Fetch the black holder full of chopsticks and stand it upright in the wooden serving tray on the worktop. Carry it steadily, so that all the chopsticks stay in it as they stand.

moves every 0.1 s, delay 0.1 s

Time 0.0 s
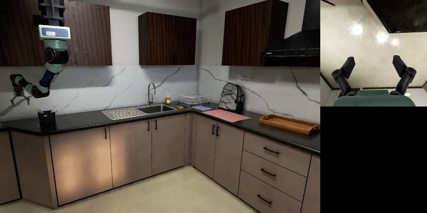C513 R201593661500600500586500551096e266558629

hold
B500501496
B501505486
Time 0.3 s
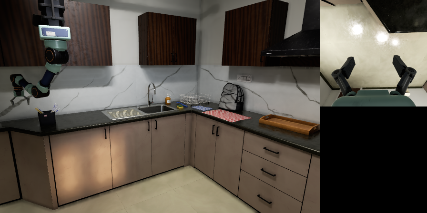C513 R201593661500600500586500551096e266558629

B502511472
B504516458
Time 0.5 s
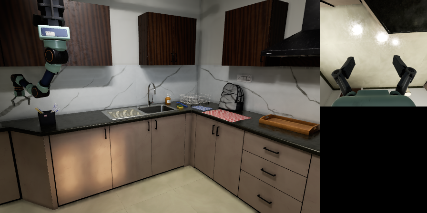C513 R201593663500600500587500548096e266558629

B505520446
B506523437
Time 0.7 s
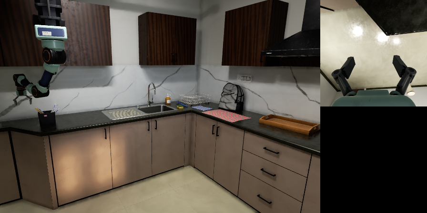C513 R202593670500600500590500543096e265558631

B507526430
B507528426
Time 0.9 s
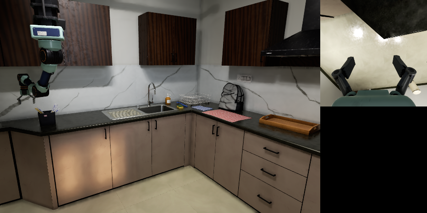C513 R204593679500600500594500534096e263558635

B507529422
B507528424
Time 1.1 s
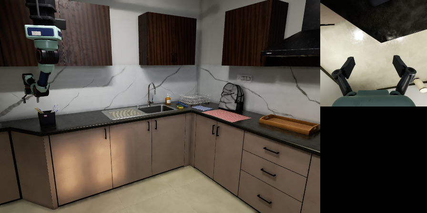C513 R207593690500600500597500523096e261558639

B507527426
B507524434
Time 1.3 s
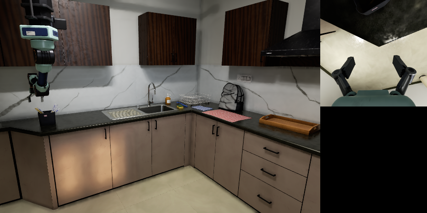C513 R211593700500600499599500512096e259557644

B506522442
B504517455
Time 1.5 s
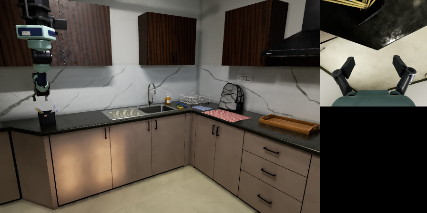C513 R216593709500600499600500503096e258557648

B503513466
B502507480
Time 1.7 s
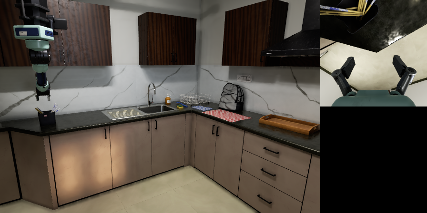C513 R219593714500600499600500496096e258557651

hold
hold
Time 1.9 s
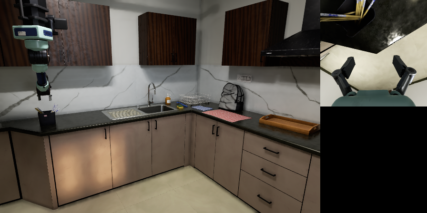C513 R221593716500600500600500494096e258557653

hold
hold
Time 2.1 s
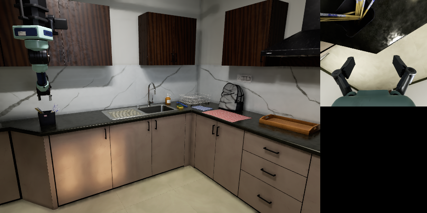C513 R221593716500600500600500494096e258558653

hold
R498502503500505500460
R495504507500511500460
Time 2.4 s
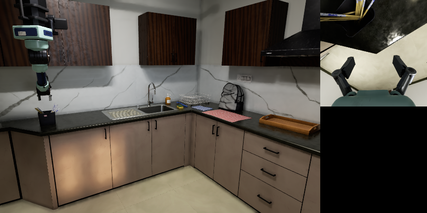C513 R221593716500600500600500494096e258558653

R491506513501520501460
R488508517502528501460
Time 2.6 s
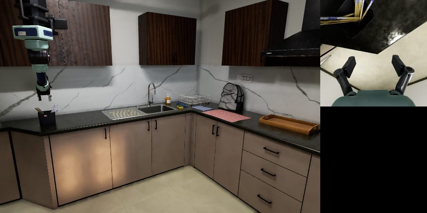C513 R220594717500600500599500487087e257557654

R487510519502532502460
R486510519502532502471
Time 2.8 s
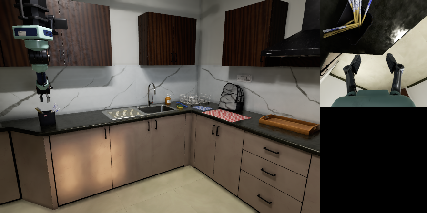C513 R218596720500600501595500467061e256554656

R487510520502532502500
R487509519502531502500
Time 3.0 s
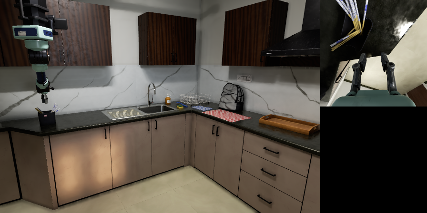C513 R215598724499600502584502446033e254551658

R489509517502528502500
R490507514501523502500
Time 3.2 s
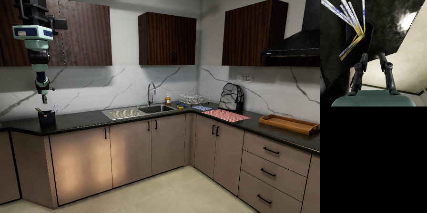C513 R212600728499600503570503429032e252547661

R494504509501514502500
R496501505501508502500
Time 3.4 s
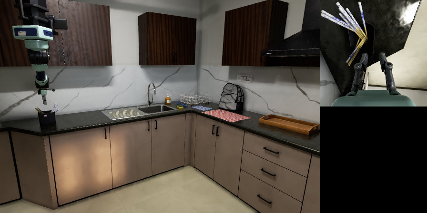C513 R210602731498600503557504418032e250543664

R499501502
hold
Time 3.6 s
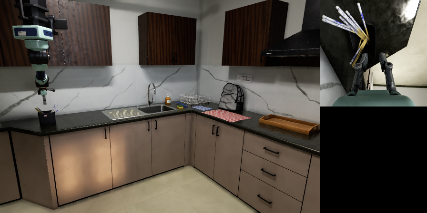C513 R209602732498600504551505414032e250542664

hold
hold
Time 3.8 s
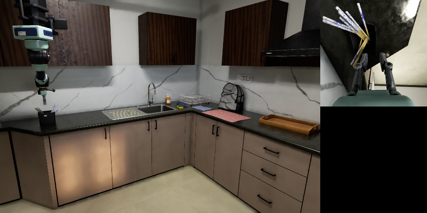C513 R209602733497600504551505414032e250541665

R502502499500499500500
R504503498500498500500
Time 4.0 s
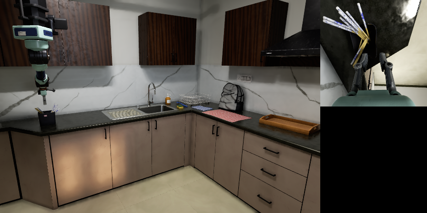C513 R209602733497600504551505414032e250542665

R505504498500498500500
R504504499500498500500
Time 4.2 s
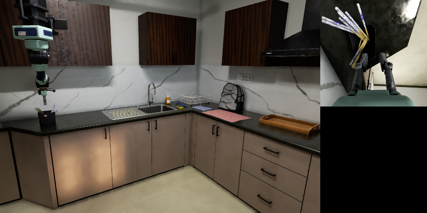C513 R210603732497600504552505415032e251543664

hold
hold
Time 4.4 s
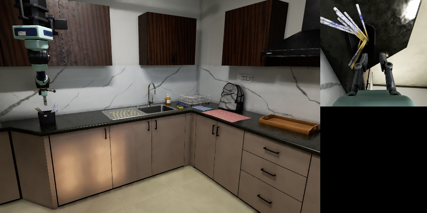C513 R211604732497600504553505416032e251544664

hold
R500501500
R500506499e500508499
R500514499e500516499
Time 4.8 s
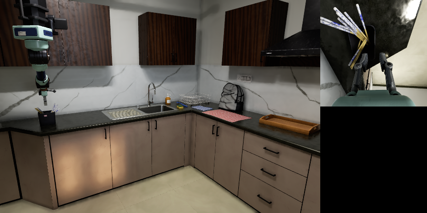C513 R211604732497600504553505416032e251544664

R500521499e500521500
R500525501e500521500
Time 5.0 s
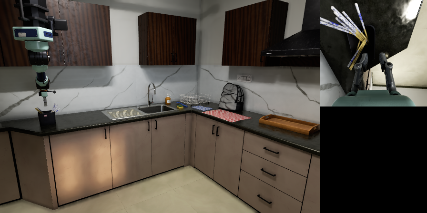C513 R211607732497600504553505416032e251547663

R500528501e500522500
R500526500e500523500
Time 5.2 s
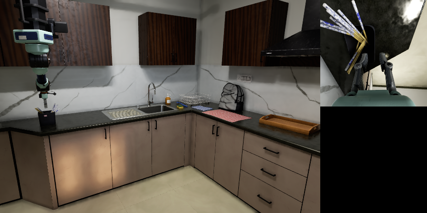C513 R211612732497600504553505416032e251551664

R500522500e500523499
R500522500e500523499
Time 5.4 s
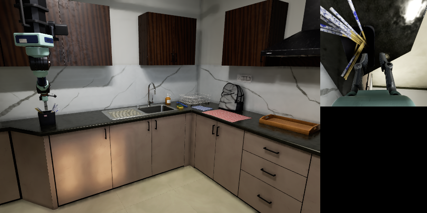C513 R211618732497600504553505416032e251556664

R500522500e500523499
R500523500e500523499
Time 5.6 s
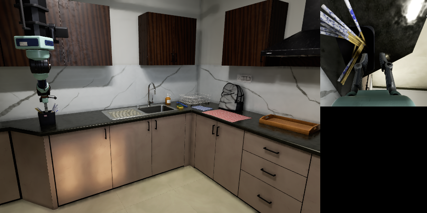C513 R211622732497600504553505416032e251561664

R500522500e500523500
R500522500e500522500
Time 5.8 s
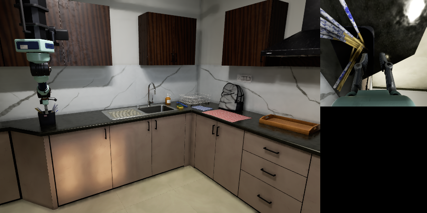C513 R211627732497600504553505416032e251566664

R500519500e500522499
R500514500e500521499
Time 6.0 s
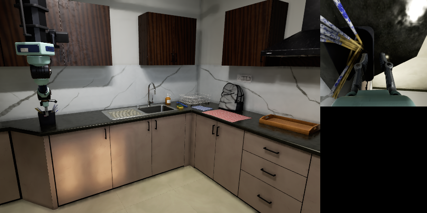C513 R211632732497600504553505416032e251570664

hold
hold
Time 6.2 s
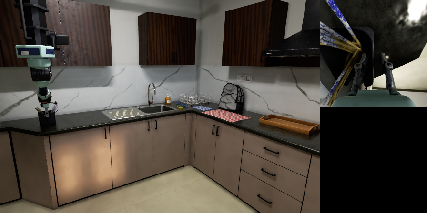C513 R211635732497600504553505416032e251575664

hold
hold
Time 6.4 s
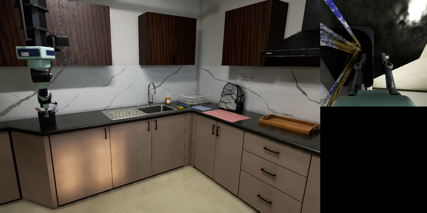C513 R211635732497600504553505416032e251576664

hold
R500501500500500500468
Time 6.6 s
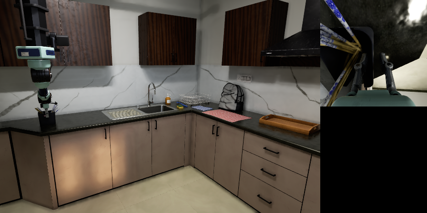C513 R211636732497600504553505416032e251575664

hold
R500500500
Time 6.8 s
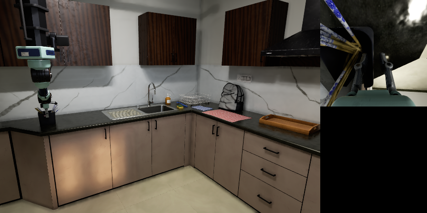C513 R211636732497600504553505416029e251575664

hold
hold
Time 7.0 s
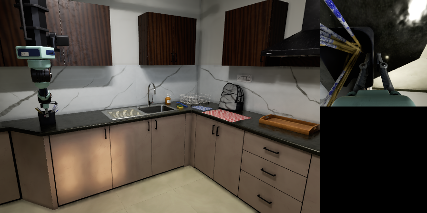C513 R211636732497600504553505416005e251575664

hold
hold
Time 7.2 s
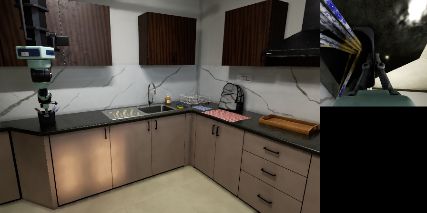C513 R211636732497600504553505416002e251575664

R500496500
R500490500
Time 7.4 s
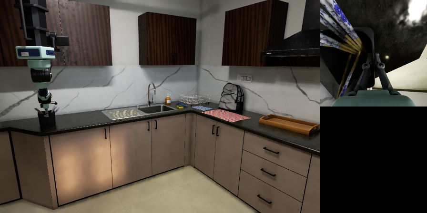C513 R211636732497600504553505416002e251576664

R500482500501500500500
R500475501
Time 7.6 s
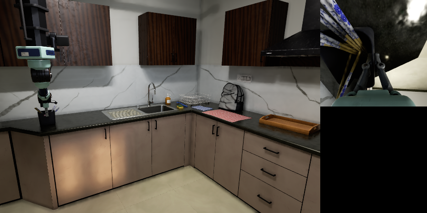C513 R211633732497600504553505416002e251576664

R500470500
R499467501
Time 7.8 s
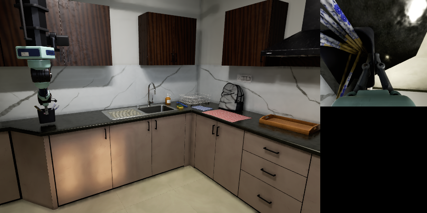C513 R211627732497600505553506416002e252576663

R499468500501500501500
R499471500
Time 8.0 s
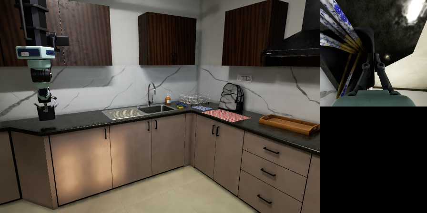C513 R211620732497600505553506416002e251575664

R501478500500500500500
R500484501
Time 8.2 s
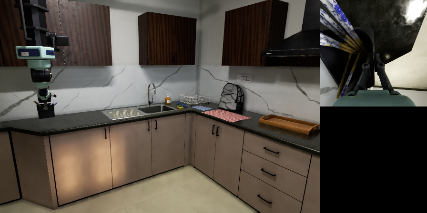C513 R211615732496600506553507416002e251575664

R500492501
hold
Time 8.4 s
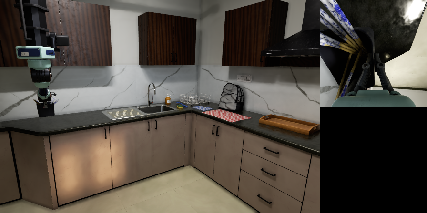C513 R211612732496600506553507416002e251574665

hold
B501498499
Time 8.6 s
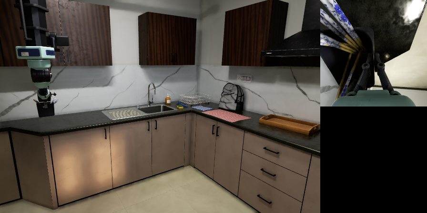C513 R211612732496600505553506416002e251573665

B503494496
B506487492
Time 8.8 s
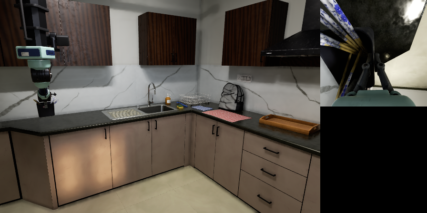C513 R212612732496600505553507416002e251573665

B509479486
B513471481
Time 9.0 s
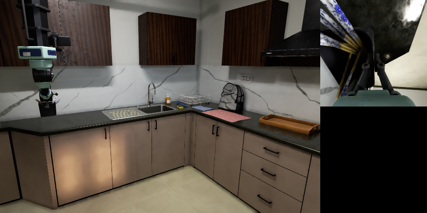C513 R216612735496600506552507415002e254573666

B516464477
B519457473
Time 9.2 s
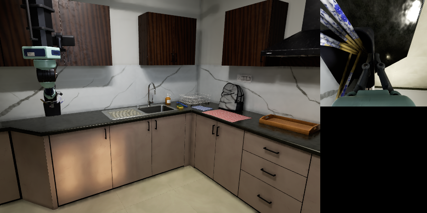C513 R227612739497600506549507413002e261573669

B521451468
B523446465
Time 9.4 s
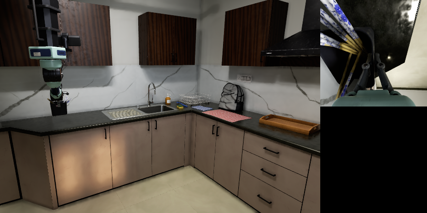C513 R243612745497600506546506411002e273573674

B525442462
B527438460
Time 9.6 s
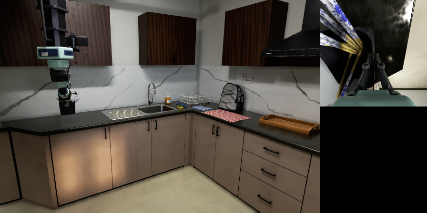C513 R262612752497600506541507409002e288573679

R500499500 B527436459
R500499500501500500500 B528433457
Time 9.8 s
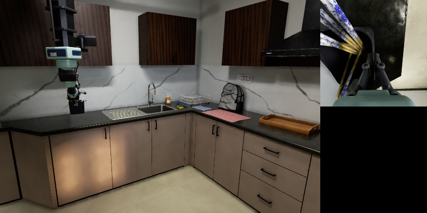C513 R284612758497600506536507407002e305573683

B528432456
B529432456
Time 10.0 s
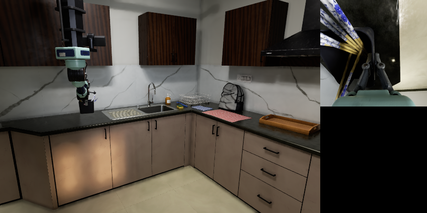C513 R309612763498600507530507405002e325573687

B529432456
B528434458
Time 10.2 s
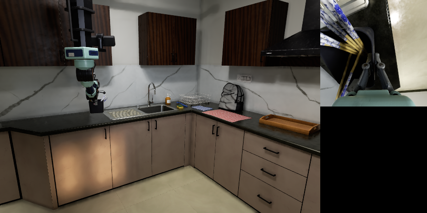C513 R334612767498600507523507403002e345573690

B526438460
B525441462
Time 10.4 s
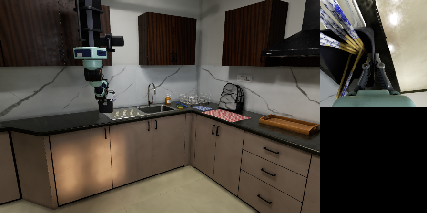C513 R358612769498600507517507402002e364573691

B523446465
B521451468
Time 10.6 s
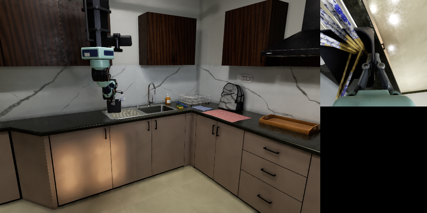C513 R379612769499600507512507401002e382573691

B519457472
B516464476
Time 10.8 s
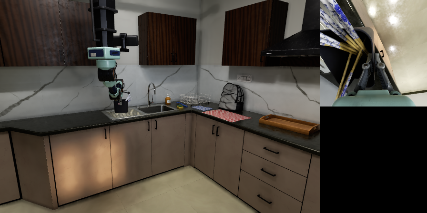C513 R397612769499600507507507401002e397573691

B513470481
B510478486
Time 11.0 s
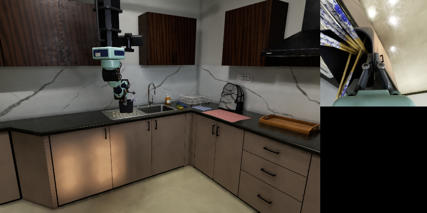C513 R410612768500600507504507400002e408573690

B507485491
B503493495
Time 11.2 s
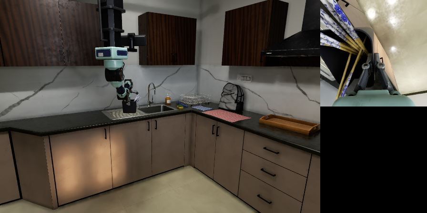C513 R417612767500600507502507400002e415573689

B503497497
B508495495
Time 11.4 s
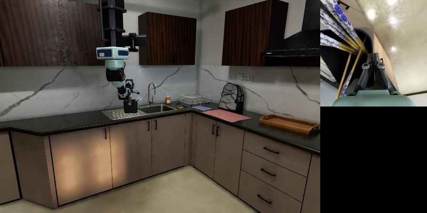C513 R419612767500600507502507400002e418573689

R500499501 B515490490
B522485485
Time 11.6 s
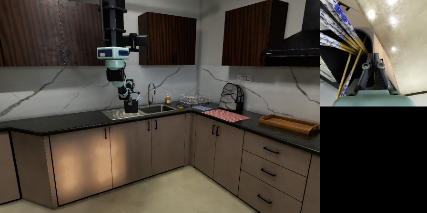C513 R422612768500600507501507400002e420574689

B528480481
B534475477
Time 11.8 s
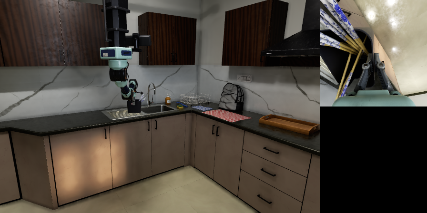C513 R431612770500600507499507400002e426573691

B540471473
B544468470
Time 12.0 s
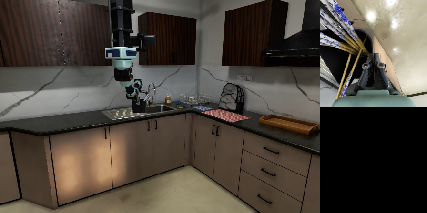C513 R446612772500600507495507400002e436573693

B548465468
B552461465
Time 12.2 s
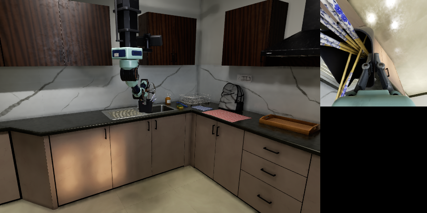C513 R463612775500600507491507401002e450573696

B556458462
B557457461
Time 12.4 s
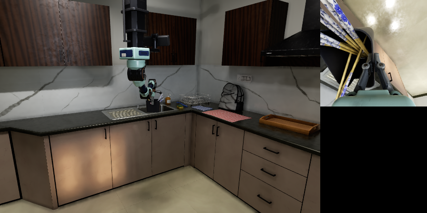C513 R485612777501600507485507401002e467573699

B557457460
B559456459
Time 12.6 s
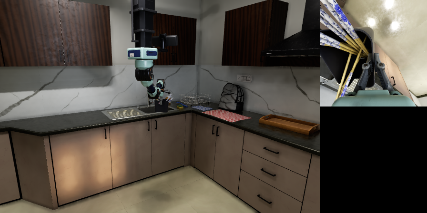C513 R508612777501600507480507402002e486573701

B558457460
B559456460
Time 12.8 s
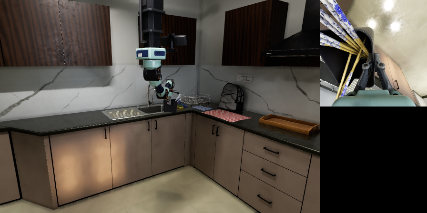C513 R532612776501600507474507404002e505573702

B557457461
B553460463
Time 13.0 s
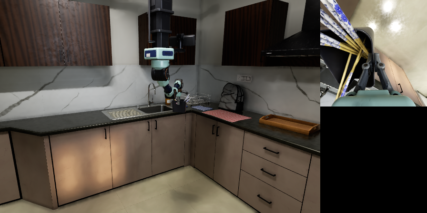C513 R557612774502600507468507405002e525573701

B550463465
B547466468
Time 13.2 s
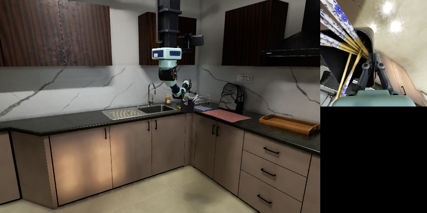C513 R578612771502600507463507407002e543573700

B543468471
B537473475
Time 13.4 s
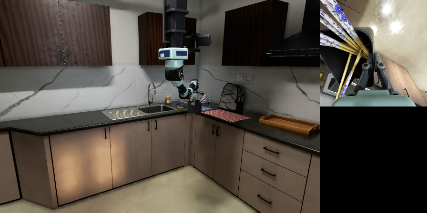C513 R596612768503600506459507409002e558573698

B532477478
B526482482
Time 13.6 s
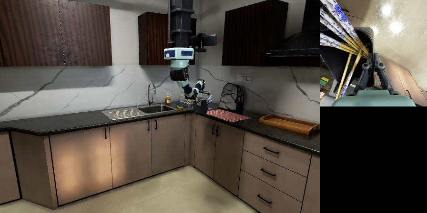C513 R610612764503600506456507411002e571573696

B520486487
B513491492
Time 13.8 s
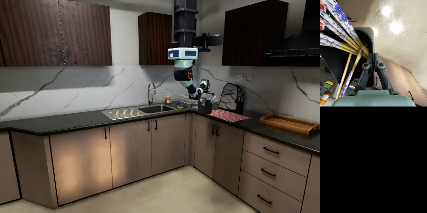C513 R620612762503600506454507412002e580573694

B506496496
B504499497
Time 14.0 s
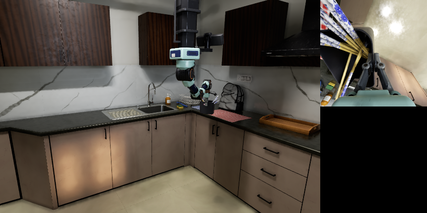C513 R624612760503600506453507412002e584573693

B509499494
B518498490
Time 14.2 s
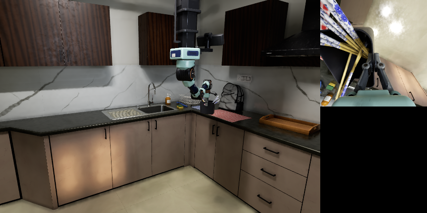C513 R624612760503600506452507412002e585573693

B527497485
B536497480
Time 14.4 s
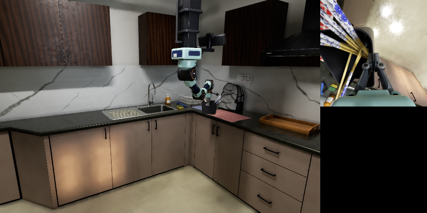C513 R631612761503600506451507413002e589574693

B543496475
B549494472
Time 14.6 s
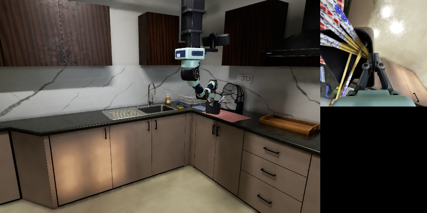C513 R642612761504600506448507415002e597574695

B556493468
B561493465
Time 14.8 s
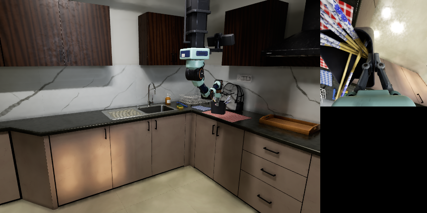C513 R658612760504600506445507417002e609573696

B565492463
B567492461
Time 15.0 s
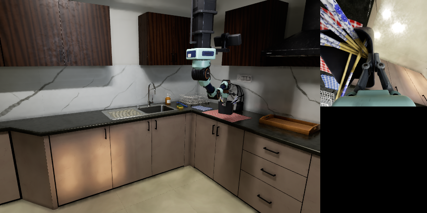C513 R677612759504600506440507420002e625574697

B572491459
B573491457
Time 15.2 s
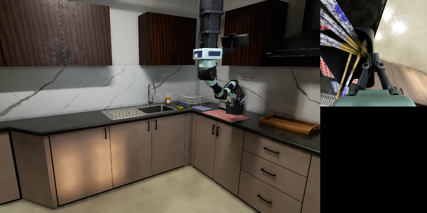C513 R698612756504600505436507424002e641573698

B572491458
B573491458
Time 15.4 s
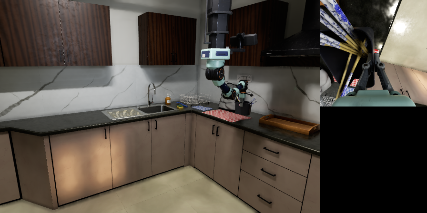C513 R720612752504600505431507428002e660573697

B571491460
B569491460
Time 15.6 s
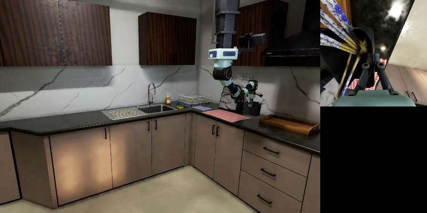C513 R742612746505600505427507432002e679573695

B566492461
B562493464
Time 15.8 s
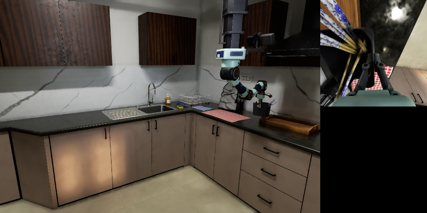C513 R762612739505600505423507436002e696573692

B557493468
B549494472
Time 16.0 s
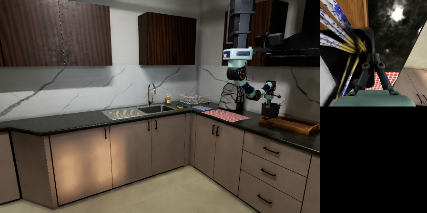C513 R780612732506600504420507441002e712573689

B542495476
B535496479
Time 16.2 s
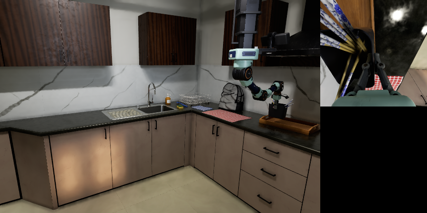C513 R793612726506600504418507444002e725573685

B528497484
B519497488
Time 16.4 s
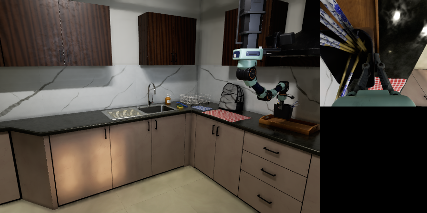C513 R802612722506600504416507446002e734573682

B508497493
hold
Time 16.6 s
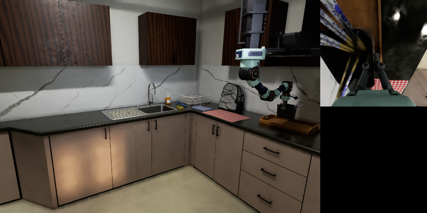C513 R807612719506600504415507447002e739573680

hold
hold
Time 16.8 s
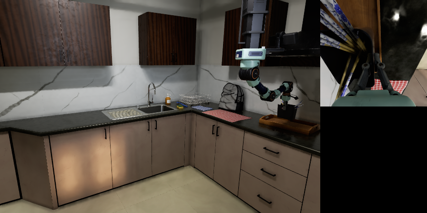C513 R807612718506600504415507448002e739573679

hold
hold
R501502502
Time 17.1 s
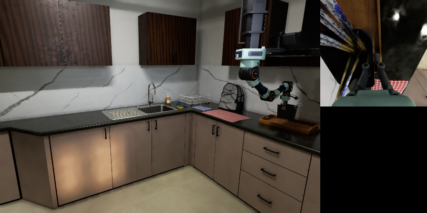C513 R807612718506600504415507448002e739573679

R502506504
R504512506500499500500
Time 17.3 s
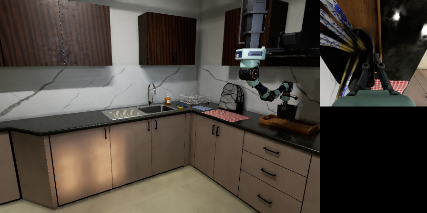C513 R807613719506600504415507448002e739573680

R506516508500498499500
R507520510501498499500
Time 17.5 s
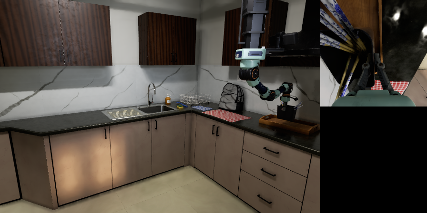C513 R808616720505600503416506447002e740572680

R507523511501498499500
R507524510500498499500
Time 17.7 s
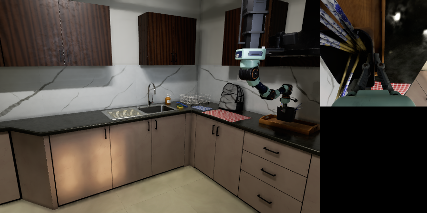C513 R809620722505600504416507446002e740571681

R506524510500498499500
R505522507501498499500
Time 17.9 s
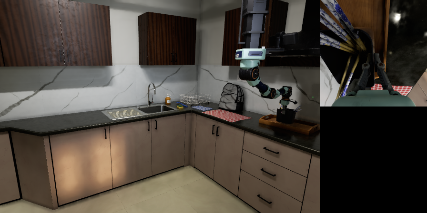C513 R810626724505600503417506444002e742568683

R504518505
R502513502
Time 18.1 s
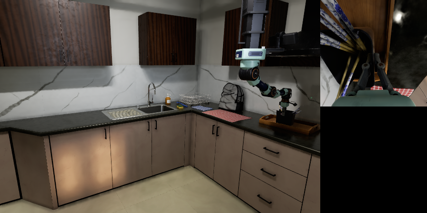C513 R811630726505600504418507443002e743565684

R501509502
hold
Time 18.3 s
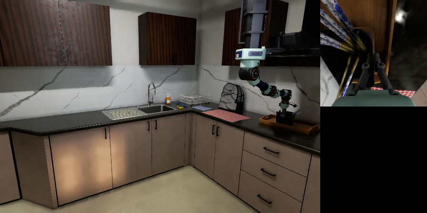C513 R811633726506600504418507443002e744563684

hold
hold
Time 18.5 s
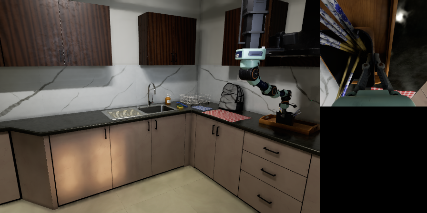C513 R812633726506600504418507443002e744562684

R501501500500500500526
hold
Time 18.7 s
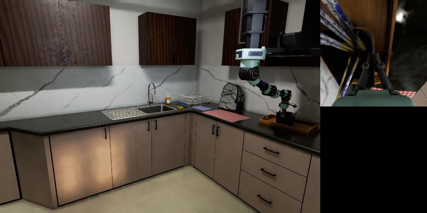C513 R812633726506600504418507443002e744563684

hold
hold
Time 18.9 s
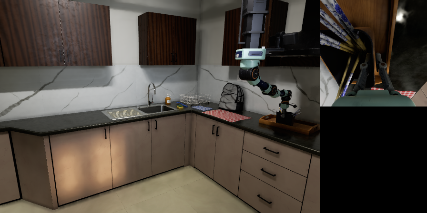C513 R812634726506600504418507443016e744561685

R500500500
hold
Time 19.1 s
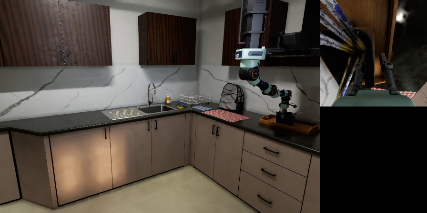C513 R812634726506600504418507443032e744562685

R500499500
R499492499
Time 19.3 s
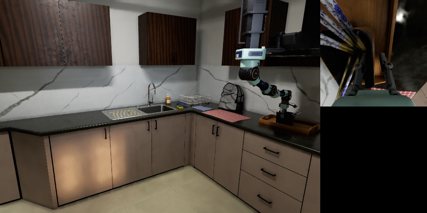C513 R812634726506600504418507443032e744562685

R499483499
R496469497
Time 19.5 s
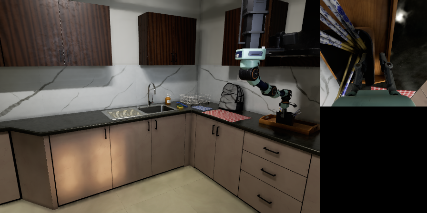C513 R812631726506600504418507443032e744563684

R494455495
R487450491
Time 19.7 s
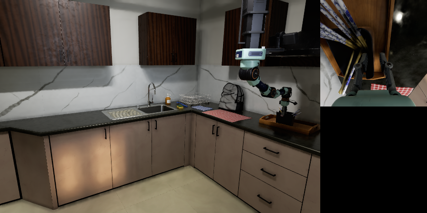C513 R811624726506600505418508443032e742566683

R482452487
R479466485
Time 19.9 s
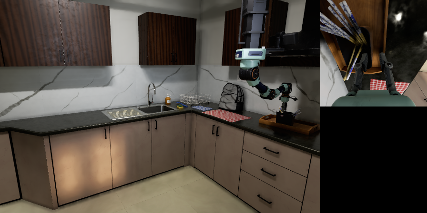C513 R808613723507600505418508443032e740570682

R481480486
R488492491
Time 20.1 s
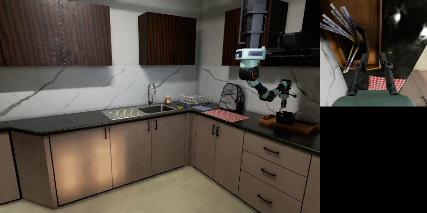C513 R804607720507600505418509443032e738574681

hold
hold
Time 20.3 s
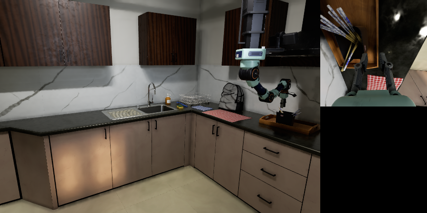C513 R802606719507600505418508443032e737576680

hold
hold
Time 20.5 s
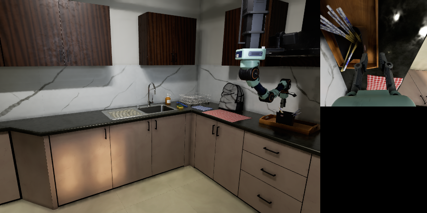C513 R802606719506600504418507443032e737576680

hold
hold
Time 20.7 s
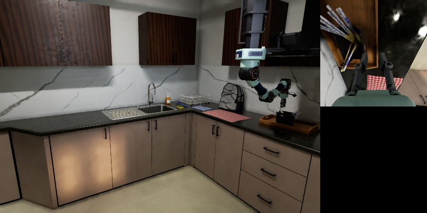C513 R802606719506600504418507443032e737576680

hold
hold
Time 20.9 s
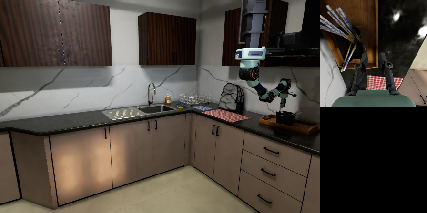C513 R802606719506600504418507443032e737576680

hold
hold
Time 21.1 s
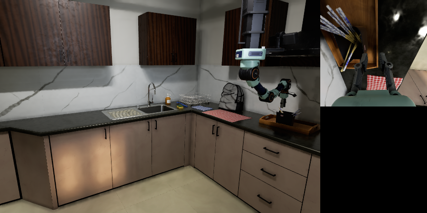C513 R802606719506600504418507443032e737576680

hold
hold
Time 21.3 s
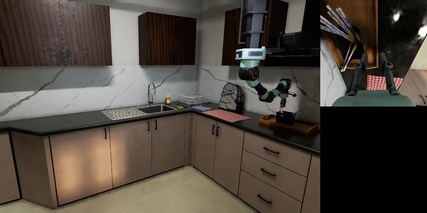C513 R802606719506600504418507443032e737576680

done
